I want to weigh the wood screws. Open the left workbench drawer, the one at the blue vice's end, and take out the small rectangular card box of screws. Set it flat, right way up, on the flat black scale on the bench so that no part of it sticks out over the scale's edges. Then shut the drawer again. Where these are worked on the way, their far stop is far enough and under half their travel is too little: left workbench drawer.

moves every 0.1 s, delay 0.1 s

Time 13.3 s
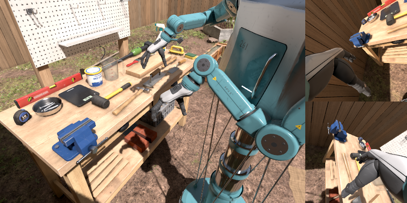C535 R502595468500600500402500483096t515488623i521606624m504606625e587543513 L514607379500600500598500517096t515512623i521394624m504394625e581587331

hold
Rt507504501i500503499m500501500
Rt537527501i501509496m500509499
Rt558557487i503525486m500522495
Rt551582467i505531479m500539482
Rt512589453i505530475m500536479
Rt487564463
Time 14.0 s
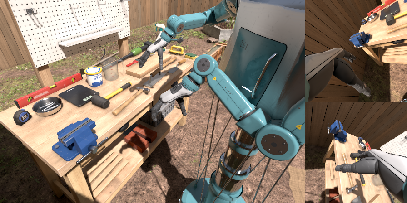C535 R502595468500600500402500483076t573538613i524627613m504629620e587543513 L514607379500600500598500517096t515512623i521394624m504394625e581587331

Ri501505494m500508493
Rt487511496i500498502m501500499
Rt496502499i498481511m501488509
Rt501498501i497459511m501464516
Rt503496503i497449501m500445509
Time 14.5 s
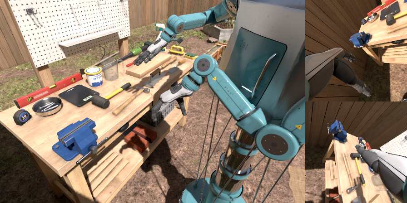C535 R502595468500600500402500483026t560601576i526635606m504648607e587543513 L514607379500600500598500517096t515512623i521394624m504394625e581587331

Rt504495503i499461492m500448498
Rt503497502
Rm500488495
Ri500498499m500496498
hold
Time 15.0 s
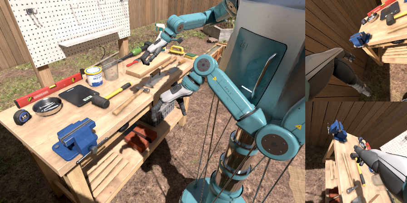C535 R502595468500600500402500483000t564596579i524581605m505586612e587543513 L514607379500600500598500517096t515512623i521394624m504394625e581587331

Lt507496501i500497499m500499500
Lt537474501i501491496m500491499
Lt558443487i503475486m500478495
Lt551418467i505469479m500461482
Lt512410453i505470475m500464479
Lt487436463i503484485m500480487
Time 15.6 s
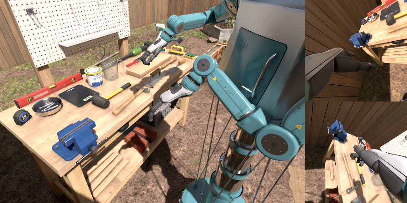C535 R502595468500600500402500483000t564596579i523580605m505584611e587543513 L514607379500600500598500517075t573463613i524373613m504371620e581587331

Lt479466481i501495494m500493493
Li500503502m500499499
Lt496497499i498520513m501511507
Lt501502502i497543513m501535515
Lt501503503i497551503m501555509
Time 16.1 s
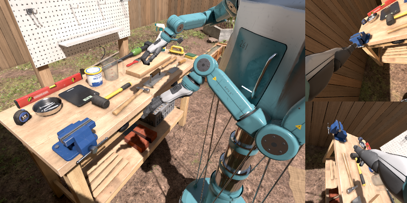C535 R502595468500600500402500483000t564596579i523580605m505584611e587543513 L514607379500600500598500517025t560399576i526365605m504352607e581587331

Lt501503503i498540493m500548500
Lm500532492
Lt504503501
hold
Lm500501499
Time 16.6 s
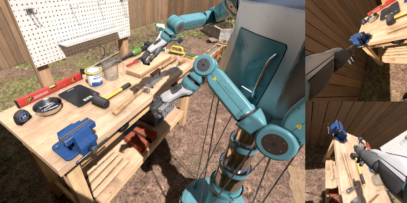C535 R502595468500600500402500483000t564596579i523580605m505584611e587543513 L514607379500600500598500517000t562402579i523419605m505415612e581587331

R500501500 L500501500t501501500
R500505500e502511498 L500505500e493503493
R500511500e503521496 L500511500e487508489
R500516500e503526496 L500516500e486513488
R500520500e502528496 L500520500e489516491
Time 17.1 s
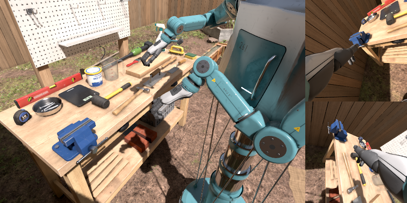C535 R502597468500600500402500483000t564596579i523580605m505584611e587547512 L515609380500600500599500517000t564404580i523419605m505416611e578588328

R500524500e502530495 L500524500e495520494
R500527500e502531495 L500527500e500522497
R500524500e501528496 L500524500e500522499
R500521500e501525497 L500521500e499522500
R500521500e500525498 L500521500e499522500
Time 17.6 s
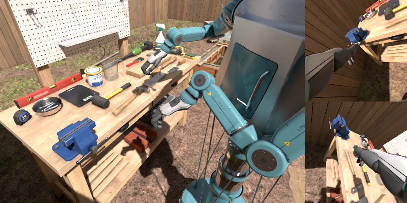C535 R502610468500600500402500483000t564596579i523580605m505584611e588563510 L514622379500600500598500517000t564404580i523419605m505416611e576599325

R500522500e501525497 L500522500e499522500
R500522500e501525497 L500522500e500522500
R500520500e500524498 L500520500e499522500
R500521500e500525498 L500521500e499523500
R500522500e500526497 L500522500e499523500
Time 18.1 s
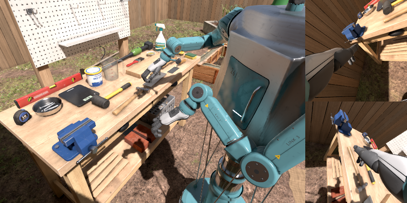C535 R502621468500600500402500483000t564596579i523580605m505584611e589576508 L515633379500600500598500517000t564404580i523419605m505416611e575611325

R500523500e500526497 L500522500e499523500
R500522500e500525497 L500522500e498523500
R500522500e500525497 L500522500e498523500
R500523500e501525497 L500523500e499523500
R500522500e500524497 L500522500e499523500
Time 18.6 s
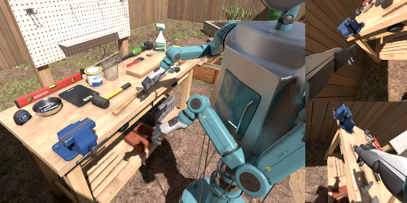C535 R502633468500600500402500483000t564596579i523580605m505584611e590589507 L514645379500600500598500517000t564404580i523419605m505416611e575623325

R500521500e500524497 L500521500e498523500
R500521500e501525496 L500521500e498523500
R500521500e501525496 L500521500e498523500
R500520500e501525496 L500521500e498523500
R500519500e501524496 L500518500e497522501
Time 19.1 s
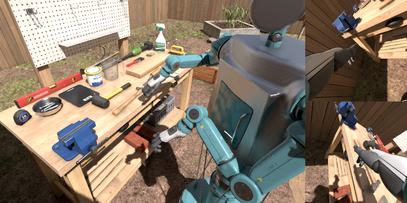C535 R502645468500600500402500483000t564596579i523580605m505584611e590603505 L515656379500600500598500517000t564404580i523419605m505416611e574635325

R500515500e500522497 L500514500e495521502
R500509500e500516497 L500509500e496514501
Re501509497 Le499506501
hold
hold
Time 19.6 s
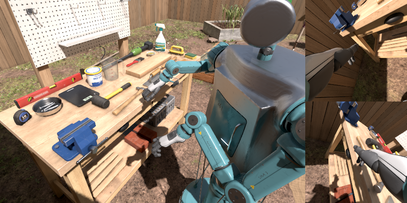C535 R502651468500600500402500483000t564596579i523580605m505584611e591612503 L514663379500600500598500517000t564404580i523419605m505416611e572644325

hold
R500501500
R500501499 L499501500
R499505494501495498500 L494501501501504503500
R496511487502488496500 L486500501502509507500
R490519478505479494500 L475500501503516512500
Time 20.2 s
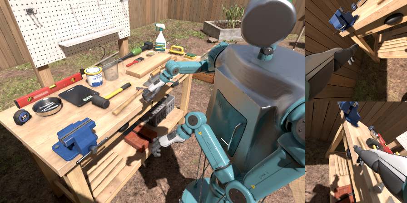C535 R502652467501600500402501480000t564596579i523580605m505584611e590612504 L513663380498600501599502515000t564404580i523419605m505416611e572644325

R485526472510472493500 L465501502505522516500
R482529475516473495500e443496502 L463500502506524518500
R480529481520477498500e455521484 L465499501506524517500
R479528482523478501500e463534472 L466498500506524517500
R479527482526478504500 L464497499507526517500
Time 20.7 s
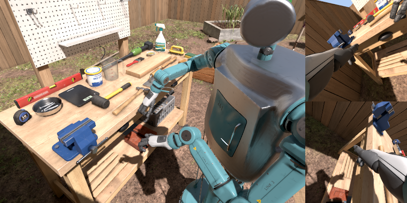C535 R494665456506597525419519444000t564596579i523580605m505584611e565611505 L496662381474596513594528480000t564404580i523419605m505416611e568641308

R480524483528479505500 L464495498507528517500
R483522484529479505500 L465493497507528517500e468468466
R485520485530479505500 L469492496506525514500
R487518486530479506500 L475493495504520510500
R488516487529479505500 L482494496503513507500
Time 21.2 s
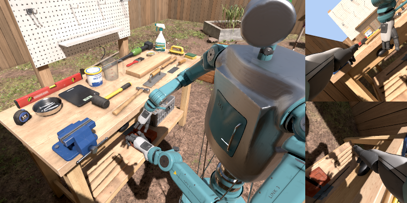C535 R483676450482571568442548434000t564596579i523580605m505584611e550626488 L478659382460583539563556446000t564404580i523419605m505416611e554627291

R490515489529479504500 L490497497502507504500
R490514490530479504500 L496499498501504502500
R491513491530479504500
R492511492530480503500
R493510493530480503500
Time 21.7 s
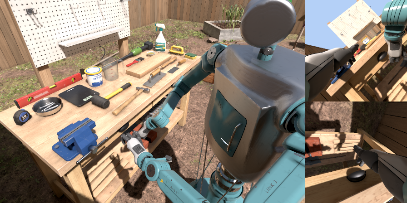C535 R476682444448525581460577450000t564596579i523580605m505584611e543632475 L473657380460579547551562440000t564404580i523419605m505416611e547619288

R493510494530480503500
R493509495530480503500
R493508497530480502500
R494507499529481502500
R496505500526483502500
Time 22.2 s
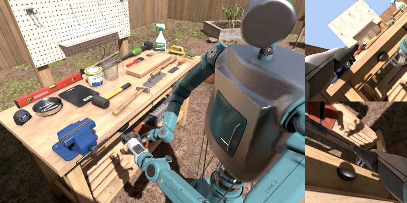C535 R471685441421481558467594487000t564596579i523580605m505584611e541634468 L473657380460579547551562440000t564404580i523419605m505416611e547619288

R497504501521487502500
R498502502514492502500
R499501501508495501500
hold
R500500501
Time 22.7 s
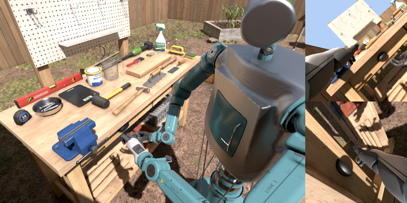C535 R469686440412463531464593511000t564596579i523580605m505584611e540634467 L473657380460579547551562440000t564404580i523419605m505416611e547619288

hold
hold
hold
R493499504
R485498509
R478497514
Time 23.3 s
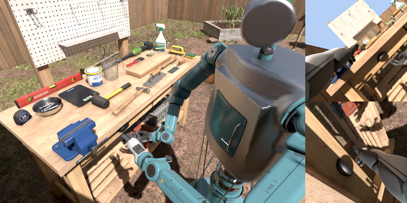C535 R467686441412463530464593512000t564596579i523580605m505584611e540634467 L473657380460579547551562440000t564404580i523419605m505416611e547619288

R476497516
R477496516
R481495513
R489491508e493491506
R496487503e494491509
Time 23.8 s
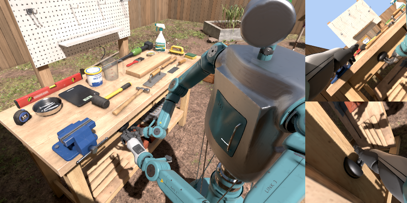C535 R456684448412462530464593512000t564596579i523580605m505584611e536631469 L473657380460579547551562440000t564404580i523419605m505416611e547619288

R500485501
R501486499
R503490498
R506495496
R511498493501499500500
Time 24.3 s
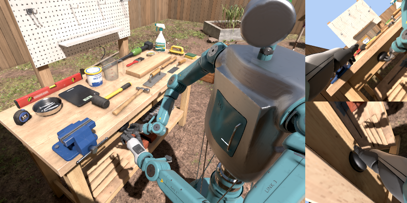C535 R457678448412463530465593512000t564596579i523581605m505584611e535627474 L473657380460579547551562440000t564404580i523419605m505416611e547619288

R516500489501498500500
R524501483500497500500
R534502477499496500500i499496498
R542503471499495499500i499495497m500496498
R545503469499495499500i499494497
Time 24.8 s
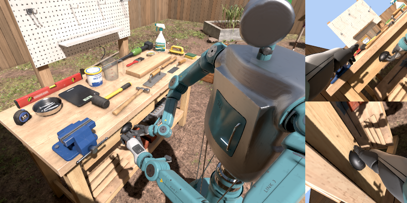C535 R466677442412459526461591512000t564596579i524584606m505587612e537629474 L473657381460579547551562440000t564404580i523419605m505416611e547619288

R546503469499495500500i499494497m500495498
R547502468499495500500i499494497m499495498
R547502468499495499500i499494497m499495497
R547502468499495499500i499493497m499494497
R546502469499495500500e513512487
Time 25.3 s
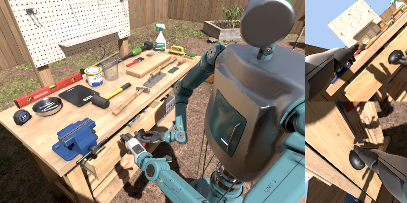C535 R486677428412457519458590510000t564596579i523582605m505586612e544634471 L473657381460579547551562440000t564404580i523419605m505416611e547619288

R544502471499495500500e512511486
R535501477499496499500
R525501484499497499500m500495497
R514501491
Rm500495498
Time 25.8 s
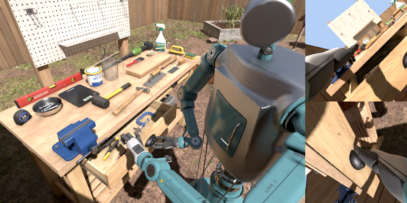C535 R501677418412455514455589508000t564596579i523579604m505585611e549639465 L473657380460579547551562440000t564404580i523419605m505416611e547619288

Ri500497499
hold
R505501497i500497500 L500500500
R501504500m499495498 L499502501
R496507504 L499504502
R496513504i500499500 L497507502
R498518502i500502501 L495510503
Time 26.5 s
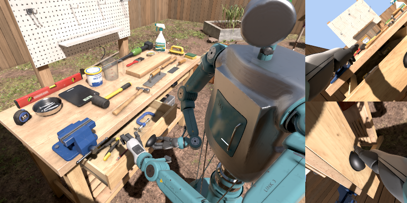C535 R500679419411456514456590507000t564596579i523577604m504580610e549639465 L472659381460579547551562440000t564404580i523419605m505416611e547619289

R501518499i500503501m500500499 L494513504
R505515496i500503501m500501500 L494513504
R514509490i500502500m501504502 L494512504
R521504485499500500500 L494512504
R514502489493502499500 L494512504
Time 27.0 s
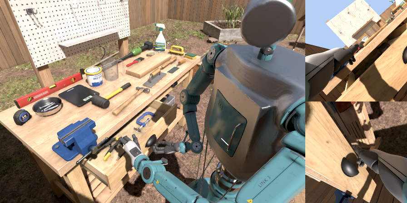C535 R504686416411456514457590507000t564596579i523580605m505582610e552642461 L469665383460579547551562440000t564404580i523419605m505416611e546621294

R503502495486503497500 L494512504
R496503496475505496500 L495512504
R494504495466507495500 L496512502
R494503495462508495500e498497507 L497510502
R494501495461508495500e498496510 L497509501
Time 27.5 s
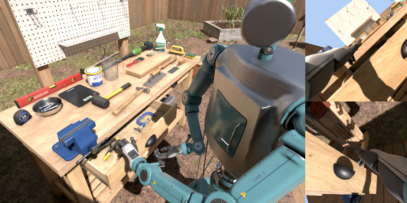C535 R504688413411472537461588473000t564596579i523580605m505584611e555643460 L466671385460579547551562440000t564404580i523419605m505416611e544622300

R495500495461508495500e499496514 L498507501
R496499495461507494500 L499508500
R496497495460505493500 L499508500
R496495496460503493500 L499507501
R496493496461502492500 L500507501
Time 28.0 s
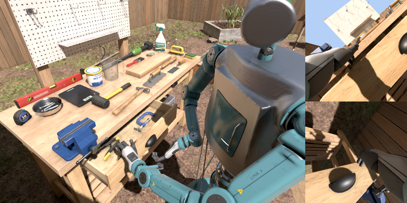C535 R502689411417517553463553424000t564596579i523580605m505584611e555640468 L465676385460579547551562440000t564404580i523419605m505416611e544623303

R496490495461501491500 L501507500
R495487495461502490500e497481530 L500508499
R495484496462504489500 L500508500
R494482497463506488500 L500508501
R495481499463509487500 L500507500
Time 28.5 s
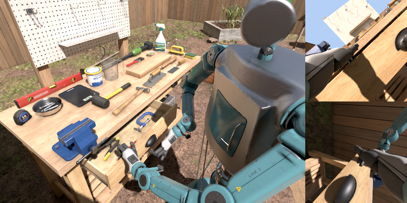C535 R500684408426561528462497408000t564596579i523580605m505584611e555631484 L466680385460579547551562440000t564404580i523419605m505416611e544625306

R494480501464512486500 L500507499
R494480502465514486500e506487516 L500507500
R493480504466516485500 L500506500
R491481507467518485500 L501504500
R489481510468520485500 L504502498
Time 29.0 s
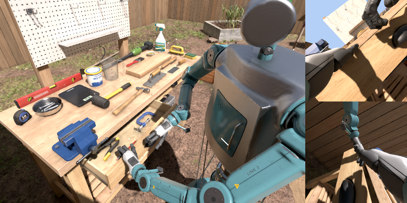C535 R498674408449586494436457436000t564596579i523580605m505584611e558624493 L466683385460579547551562440000t564404580i523419605m505416611e545626309

R487482513470522484500 L507501495
R485483517473525484500 L511500492
R484484521477528484500 L515500489
R484484524480531485500e502500501 L522501485
R485483526483533487500e500503497 L531501479i501507497
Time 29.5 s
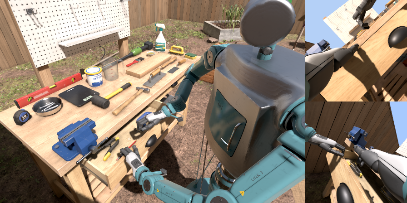C535 R491665416465588469408462495000t564596579i523580605m505584611e563621497 L470683382461579547552561440000t564404580i522412608m505413612e548627304

R488483528485535489500e502508494 L539500473i501510497m500504499
R490484529487534490500 L544500470i502511496m500505499
R492487524489528493500 L545500470i501512496m500506499
R495490518492521496500 L545501470i501513495
R498494511496513498500 L542501472i501513494m500505499
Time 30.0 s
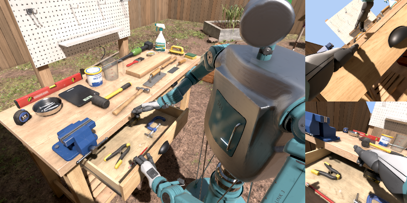C535 R484658430462586466417485554000t564596579i523580605m505584611e564624494 L488683369461579546552561440000t564404580i523414608m505415611e563631287

R499497506498507499500 L538501475i501513493
R499498502 L531501480i501513492
L524501484
R501499499501500500500 L518501488m500501501
L514501491m500500501
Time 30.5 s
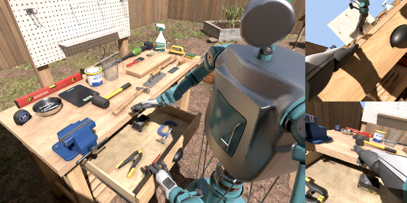C535 R484656432461586467422488562000t564596579i523580605m505584611e564626493 L502683360461579546552561440000t564404580i524421603m505419610e578630277

Lm500498501
Li499508497
Li499508497m500498500
hold
Li500508497
hold
Li500508497
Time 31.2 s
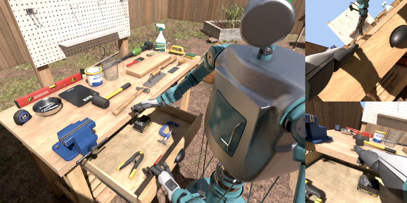C535 R484656432461586467422488562000t564596579i523580605m505584611e564626492 L504683359461579547552561440000t564404580i523420604m505416611e580629275

hold
Li500508497
Li500508498
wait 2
Rt503497501i500502501m500501500
Rt517476512i500513506m500507502 Li500507497
Rt515441529i499531508m499522503
Rt489409536i498540503m499531503
Rt447396520i498535496m499536496
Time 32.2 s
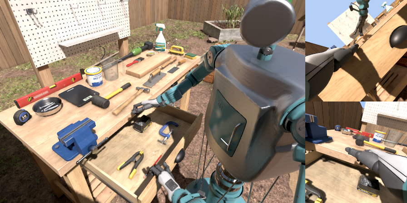C535 R484656432461586467422488562024t581561599i523602613m505598614e564626492 L504683358461579547551561440000t564404580i523420605m505416611e580629275

Rt436420501m500525493 L504501497
Rt456455490i500508496m500515494
Rt480482490
Rt494494494
hold
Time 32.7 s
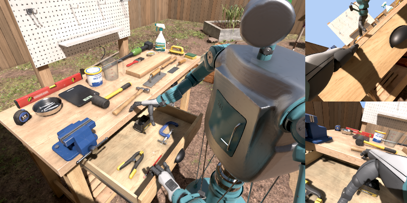C535 R484656432461586467422488562096t517465610i521629607m504630608e564626492 L504683358461579547552561440000t564404580i523420605m505416611e580629275

Rt499499497
R502502497t499504504i500495504m500495504 L503500498i500507497
R503507494t499506504i500496503m500497501 L500498500
R504516490t500501501i500499501m500499501 L497496501
R503526488500501500500t500503502i500498501m500499501e504512487 L495492502
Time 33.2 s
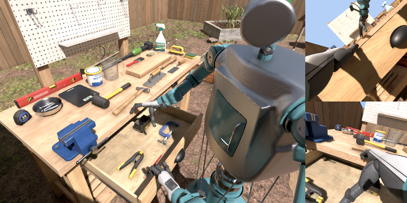C535 R484658431461586467422488562096t515468610i521626610m504627610e564627491 L504683359461579547551561440000t564404580i523422604m505416611e580629275

R501533487t500512508i500491505m500494503e504512485 L496487502501500501500i500503498
R496535490t500501501i500500501m500500501e503511486 L499484501501500501500i500500499
R494532494t500509505i500494504m500497502 L501482499502500502500i500498500
R494525497t500494496i500504498m500502500 L501481498i500498501
R495516499i500502499 L501483499502500501500i500496502
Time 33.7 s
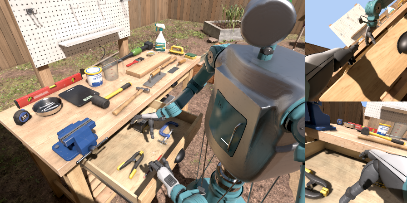C535 R483675426460586468423488563096t515474614i521621613m504625613e566633484 L503675359459578548550563441000t564404580i523424602m505416611e579627274

R496509500t500494497m500501500 L501487499i500496502
R498504500 L501492500
hold
hold
hold
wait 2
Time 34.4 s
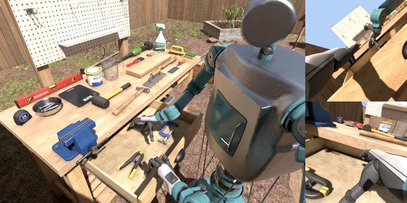C535 R482679425460586468423488563096t515469612i521625612m504625613e566635482 L503670359459577549550564442000t564404580i523420605m505416611e580625271

R499501501
hold
hold
hold
R496507501 L505500497501500501500
R492516503 L511501493501500502500
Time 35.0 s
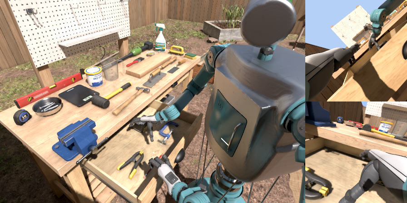C535 R482679426460586467423488563096t515469612i521625612m504625613e566635482 L503670359459577549550564442000t564404580i523420605m505416611e580626271

R485522508 L517501488502500502500
R480523513500501500500 L521502485503500502500
R478520516e489498499 L523505484504500503500
R482515518e490496503 L522508486504500504500
R493509523e498493510 L516516490504500504500
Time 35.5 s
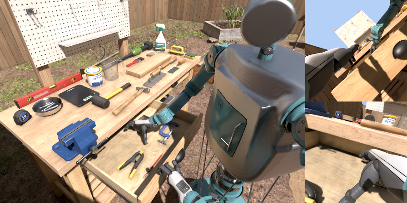C535 R472690431460586468423488563096t515469612i521625612m504625613e563635480 L513672352455572553547569445000t564404580i523420605m505416611e590625268

R504505526e506491516 L509524494504500504500
R512502526e512489519 L504527497504500503500
R516501525e514488520 L502529499504500503500
R517500525e514486520 L501529500504500503500
R517500525e514485519 L501529500504500503500
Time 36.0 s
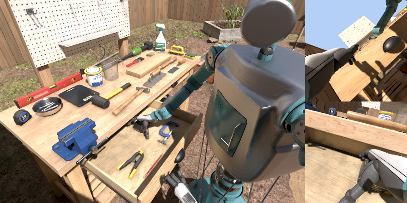C535 R477692445460586468423488563096t515469612i521625612m504625613e566630489 L517684350451565558542576451000t564404580i523420605m505416611e595630273

R517500525e514484518 L501529500504500503500
R517501524e513484516 L501528500503500503500
R515501522e511486514 L500522500502500503500
R511501517e508489511 L500516500502500502500
R506501509 L500509500
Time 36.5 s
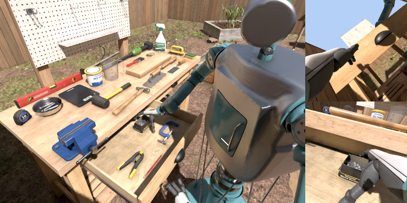C535 R485692457460586468423488563096t515469612i521625612m504625613e573622498 L517697350447558562537582456000t564404580i523420605m505416611e590637284

R502500503
L500500500
R500500500t500503502i500497502m500497502
Rt500508505i500491506m500492506
Rt500512508i500488509m500488509
Rt500510506i500489508m500488508
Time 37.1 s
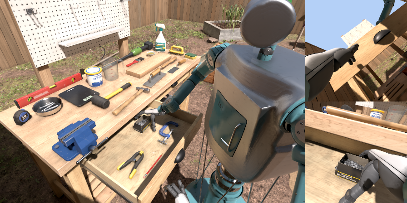C535 R486692458460586468423488563096t515471613i521622614m504622615e574621499 L517699350447557563537582456000t564404580i523420605m505416611e589638286

Ri500488507m500488507
Rt500503501i500487506m500487504
Rt500503501i500499500m500488502
Rt500506503m500489501
Rt500507504
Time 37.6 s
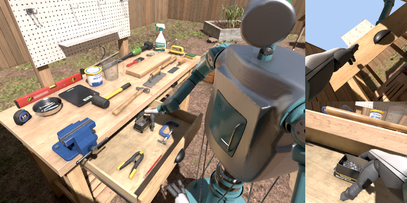C535 R486692459460586468424488563096t515483620i521608623m504603625e574620499 L517699350447557563537582456000t564404580i523420605m505416611e590638286

Rt500510504
Rt500511502m499500500
Rt500501500i500499500m500499500
Rt500507501i500493502m500496500
Rt500518504i499484505m500490500
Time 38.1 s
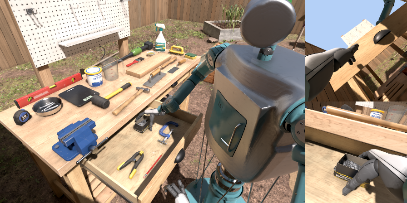C535 R486692458460586468423488563096t515494624i521611621m504598625e574621499 L517699350447557563537582456000t564404580i523420605m505416611e590638286

Rt501527504i499481506m500487500
Ri499485504
Rt501518499i500486504m500487499
hold
Rt500519499
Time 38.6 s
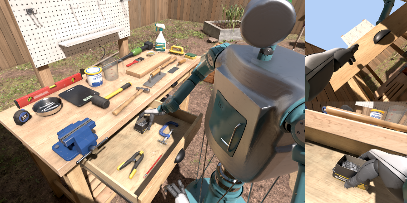C535 R486692459460586468423488563071t516507627i521596627m504590626e574620499 L517699350447557563537582456000t564404580i523420605m505416611e590638286

Rt500522499m500495499
Rt500524499i499490501
hold
hold
R503502498
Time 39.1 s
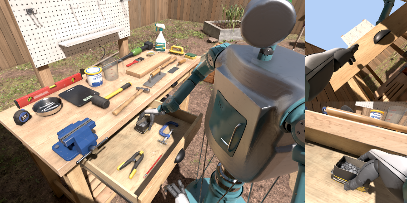C535 R486691458460586468424488563072t515503626i521595627m504585625e574620499 L517699350447557563537582456000t564404580i523420605m505416611e590638286

R505502497
R507502496
R508501495
R508501494
R508501494
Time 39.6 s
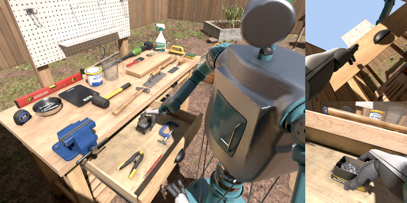C535 R488691457460586468424488563072t515503626i521595627m504585625e575621499 L517699350447557563537582456000t564404580i523420605m505416611e590638286

R507499495500500500500t500526499i500493501m501498500
R507497495
R506493495
R506488496
R505481496
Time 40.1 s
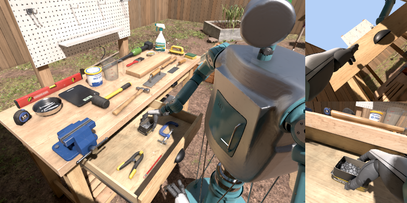C535 R492690455460586468424489563070t514505626i521593628m504587625e577620499 L517699350447557563537582456000t564404580i523420605m505416611e590638286

R504477496t503523500m500494500
R503479498e497488508
R502487499t505523499m500494499e496491506
R501494500
hold
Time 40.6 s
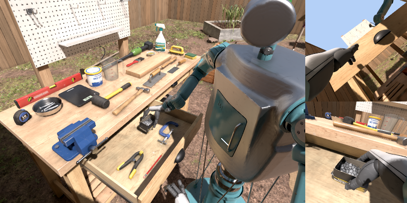C535 R493682453460586468424488563069t513505626i521592628m504587626e577616503 L517699350447557563537582456000t564404580i523420605m505416611e589638286

hold
R500493497
R500486494t504523500i499496501
R499474489
R496464485t504524498i499495500m500494499
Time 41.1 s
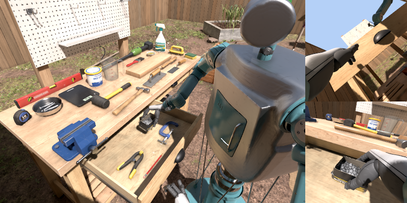C535 R493678452460586468424488563069t515506626i521593628m504587625e576615503 L517699350447557563537582456000t564404580i523420605m505416611e589638286

R491456483500499501500e484494503
R486453484500498500500t502522498m500491499e479494503
R479453487500498500500t501521498i500494501m501488499e475495501
R473455491e473496499
R468458497e472495498
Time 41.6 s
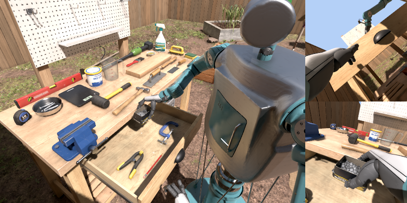C535 R486655444461586467422488562067t516508626i520591628m503589625e568613504 L517699350447557563537582456000t564404580i523420605m505416611e590638286

R464462502500499500500e472494497
R460465506t500523498e473494496
R458469509e474495495
R456473513500501501500e475496493
R455478516e476497492
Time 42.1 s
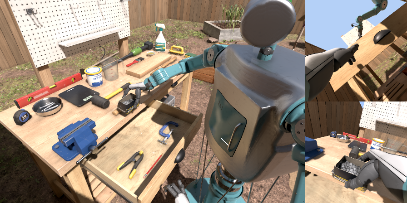C535 R465638446461586467422488561067t515508626i520591628m504588625e553611502 L517699350447557563537582456000t564404580i523420605m505416611e589638286

R454481518499501501500e477497491
R454485519499501501500e477498489
R454487522500502501500e477497488
R454489523e476497486
R454491525e476496485
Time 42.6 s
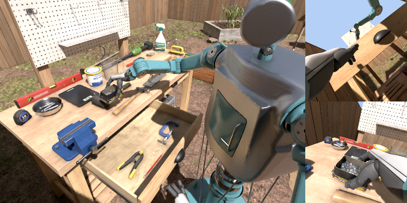C535 R441630457461586467423489563067t515508626i520591628m504588625e540609497 L517699350447557563537582456000t564404580i523420605m505416611e590638286

R455494525500501501500e475495484
R455497527e474493483
R456498528501501501500e473491480
R456498529501501501500e472488478
R458499529500502501500e470484475
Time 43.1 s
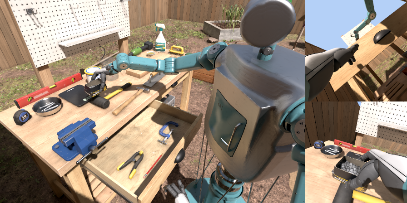C535 R417628471461586468424489564067t515508626i520591628m504588625e526606488 L517699350447557563537582456000t564404580i523420605m505416611e589638286

R464500526e472482475
R473500521501502501500e476481477
R484500514t500523498i501495500e484486485
R492500507
R497500503
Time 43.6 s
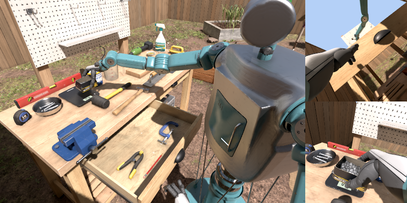C535 R402628481459586468425489565066t515508626i520590628m504589625e513597476 L517699350447557563537582456000t564404580i523420605m505416611e589638286

hold
hold
R501498500500501500500
hold
hold
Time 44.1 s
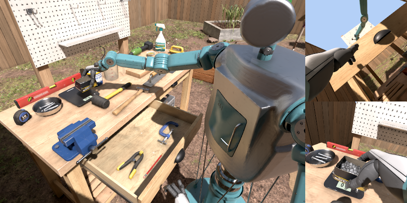C535 R401628482459586469426488566066t514508626i521590627m504589625e512596475 L517699350447557563537582456000t564404580i523420605m505416611e589638286

hold
R500498500
L500499500
R500497500t502523498i500495500m500487499e500504503 Le503503494
Re500508505 Le504506491
Re500510506 Le505507490
Re500509505 Le504506490
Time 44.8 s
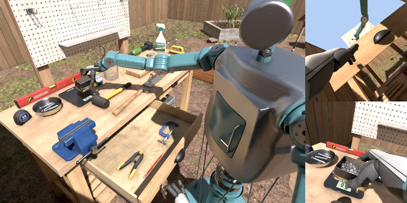C535 R401629482459586469426488566066t514509626i521590627m503589626e512598476 L517699350447557563537582456000t564404580i523420605m505416611e590640284

R501496500e499511506 Le504507490
Re499512506 Le505509489
Re498514506 L500499500e505510488
Re498515506 Le505510487
Re497515507 Le504511487
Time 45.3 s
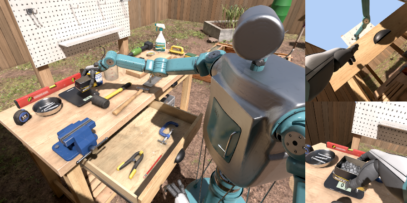C535 R401628482459586469426488566066t514509626i521590627m503589626e511604478 L517699350447558563537582456000t564404580i523420605m505416611e593644279

Re496515506 Le504512487
Re496516506 Le504512487
Re495516506 Le504512488
Re495516505 Le503512489
Re495515504 Le503512489
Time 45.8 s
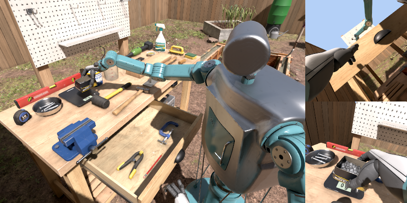C535 R401628482459586469426488566066t514509626i521590627m503589626e509613482 L517699350447558563537582456000t564404580i523420605m505416611e595650272

Re494515504 Le502512490
Re494515504 Le502512490
Re493515503 Le502512490
Re493514503 Le502512491
Re493514502 Le501512492
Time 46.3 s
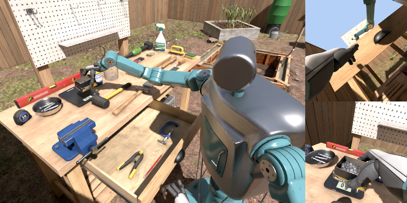C535 R401628482459586469426488566066t514509626i521590627m503589626e506621483 L517699350447558563537582456000t564404580i523420605m505416611e596657266

Re493514502 Le501512492
Re492514502 L501500500e501512492
R501499500e492514502 Le501512492
Re492512501 Le501511494
Re493509500 Le500509496
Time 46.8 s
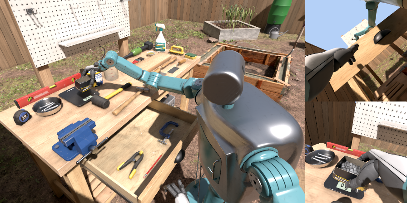C535 R401628482459586469426488566066t514509626i521590627m503589626e502629484 L517699350447558563537582456000t564404580i523420605m505416611e596663262

Re495507500 Le500507497
R500499500e495506500 L500501500e500506497
Re496505500 Le500506498
L500501500
Re498502500 Le500503499
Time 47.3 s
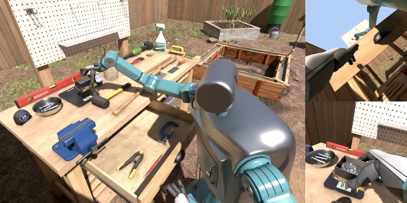C535 R401628482459586469426488566066t514509626i521590627m503589626e499633485 L517699350447557563537582456000t564404580i523420605m505416611e596667260

hold
Rt503522498i499494501m501486499
hold
hold
hold
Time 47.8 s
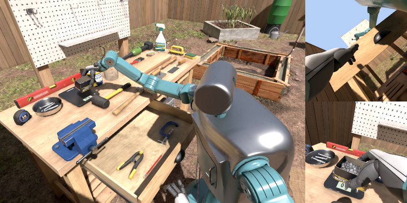C535 R401628482459586469426488566066t515508626i520590627m503589626e498633485 L517699350447557563537582456000t564404580i523420605m505416611e596668260

R495503501
R490507503499499500500t500523497
R481514506499498499500
R475518509499497499500
R473520509498498499500
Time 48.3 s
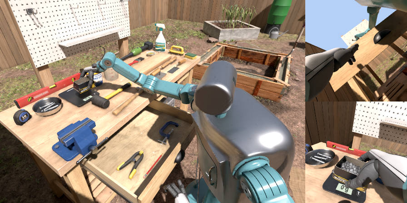C535 R397632483460586468425490565066t515508626i520590627m503589626e496633482 L517699350447557563537582456000t564404580i523420605m505416611e596668260

R476519508498498499500
R483519506
R490518504
R496515503
R499511501
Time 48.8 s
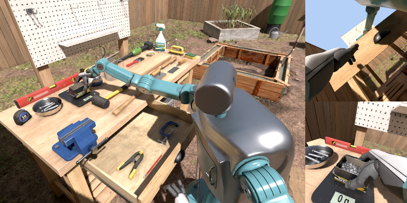C535 R386643487463586464422493563066t515508626i520590627m503589626e490627473 L517699350447557563537582456000t564404580i523420605m505416611e596668260

R500507500
R500505500t501517499i500496500m501490499
Rt500506500i500499500m500497500
R500504500t499499500i500500501m500501500
Rt498498500i500501501m500501500
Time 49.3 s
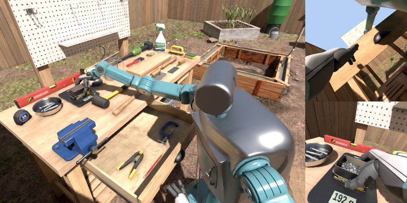C535 R386646487462585464423492563067t517508626i520591627m503589626e491629474 L517699350447557563537582456000t564404580i523420605m505416611e596668260

Rt498498500i500500501m500502500
Rt498499500i500498500m500503500
Rt498494500i500503499m500507500
Rt499486498i500515494m500515500
Rt499479494i501524488m501517497
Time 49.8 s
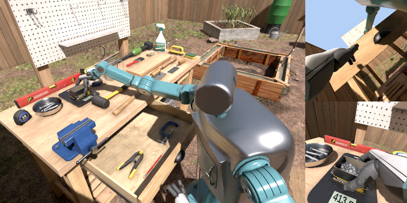C535 R386646487462585464423492563078t515501625i520594627m503593626e491629474 L517699350447557563537582456000t564404580i523420605m505416611e596668260

Rt500485495i501525486
Rt501493497i501510493
Ri500499500
Ri500494505
Ri500494505
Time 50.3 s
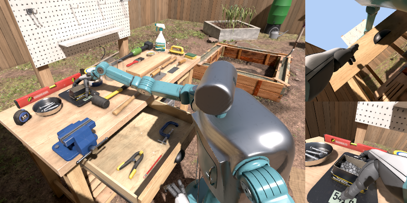C535 R386647487462586464423492563096t515484621i521617617m504610623e491630474 L517699350447557563537582456000t564404580i523420605m505416611e596668260

Ri500495504
hold
Ri500498501
hold
hold
R502495502 L497500502
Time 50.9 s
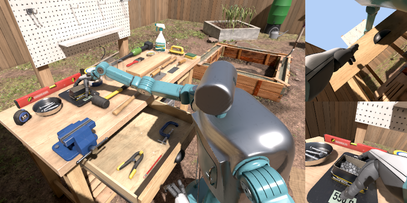C535 R386647487462586464423492563096t515484621i521610622m504610623e491630474 L517699350447557563537582456000t564404580i523420605m505416611e596668260

R505489504 L492500506499500499500
R509480508 L484500511498500498500
R512475509 L476499516498500498500
R517472508 L468499521497500498500
R521471503 L460500526495500496500
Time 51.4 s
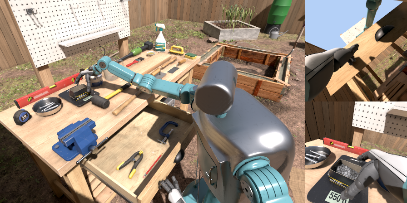C535 R390638490462586465423492563096t515484621i521610622m504610623e492628476 L510698355448559562538581455000t564404580i523420605m505420609e591673262

R524475500 L453500532494500495500m499495503
R527475495 L451500533494500495500m499494503
R529475492 L452500533495500494500m499493503
R527477493 L452500533495500494500m499493503
R518485495e508497510 L452501533494500495500m499492503
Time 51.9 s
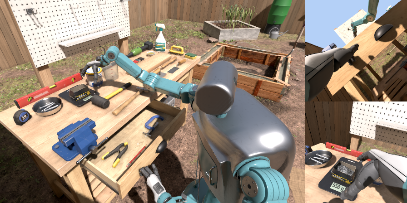C535 R404624488462586465423491563096t515484621i521610622m504610623e498630485 L487698370452567557543575449000t564404580i523420605m505419610e568683273

R510492498 L452501533494500495500
R504497500 L451500533494500494500m499493502
R500500500 L451500533494500494500m499493502
L451501533494500494500
L452501532494500495500m499493502
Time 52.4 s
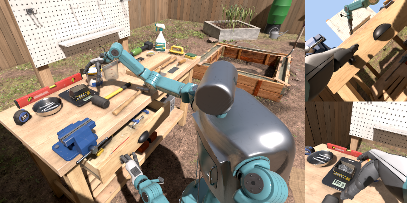C535 R409620487462586465423492563096t515484621i521610622m504610623e501629488 L464697386457574551548567443000t564404580i523420605m505417611e541683288

L455501531495500495500
L458501528495499495500
L466501523496499496500
L473502518496500497500
L479502514497500497500m500496501
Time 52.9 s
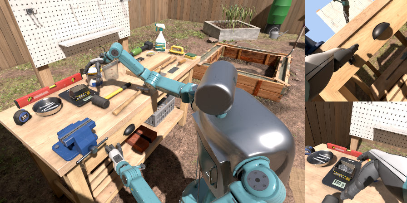C535 R409620487462586465423492563096t515484621i521610622m504610623e501629488 L444697400461579546551561439000t564404580i523420605m505415612e520671305

L482502512
L483503512m500497500
L484503512
L485503511498500497500
L488503508m499496501
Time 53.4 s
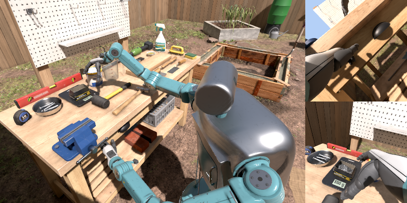C535 R409620487462586465423492563096t515484621i521610622m504610623e501629488 L436697405461580545552560439000t564404580i523420605m505416611e513663314

L492503505
hold
Lm498491503
hold
Lm497489504
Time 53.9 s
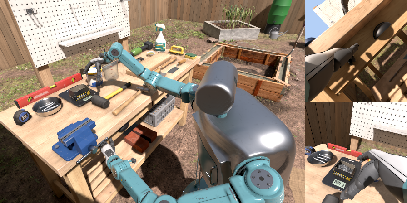C535 R409620487462586465423492563096t515484621i521610622m504610623e501629488 L434696406461580546551560438000t564404580i523420605m506420610e511659316

hold
Lm496488504
R496504502 Lm496487503
Lm496487503
Lm496486503
hold
Lm496485503
L497505502
L504505498m496485503
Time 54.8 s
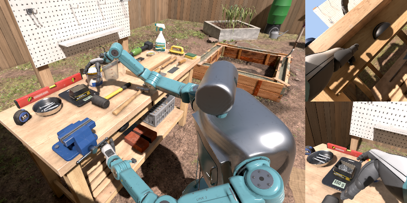C535 R408620487462586465423492563096t515484621i521610622m504610623e501629488 L435696406460580546550560438000t564404580i523420605m505419611e511660316

L512504492m495485502
L525502483
L538500474m501502499
L542500469m504510498
L540500471m504511498
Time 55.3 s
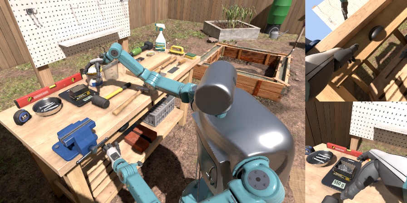C535 R408621487462586464423492563096t515484621i521610622m504610623e501629488 L445697400463582544553558438000t564404580i523420605m501405613e519670306

L531501479
L520501487
L509501493
hold
hold
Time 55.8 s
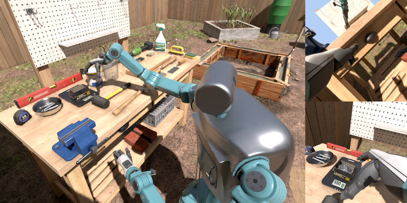C535 R408621487463586464423492563096t515484621i521610622m504610623e501629488 L458697390463582544553557438000t564404580i523420605m505416611e529677294

hold
hold
hold
hold
hold
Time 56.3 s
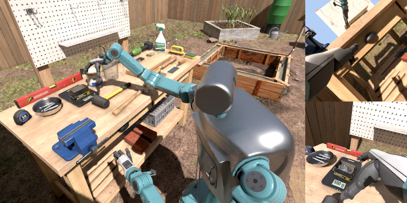C535 R408621487462586464423492563096t515484621i521610622m504610623e501629488 L458697390463582544553557438000t564404580i523420605m505416611e529676294

hold
hold
hold
hold
hold
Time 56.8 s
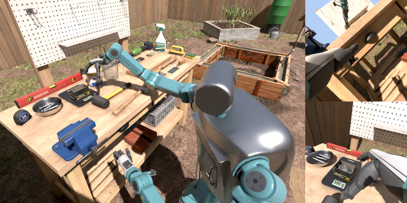C535 R408621487462586464423492563096t515484621i521610622m504610623e501629488 L458697390463582544553557438000t564404580i523420605m505416611e529676294

done
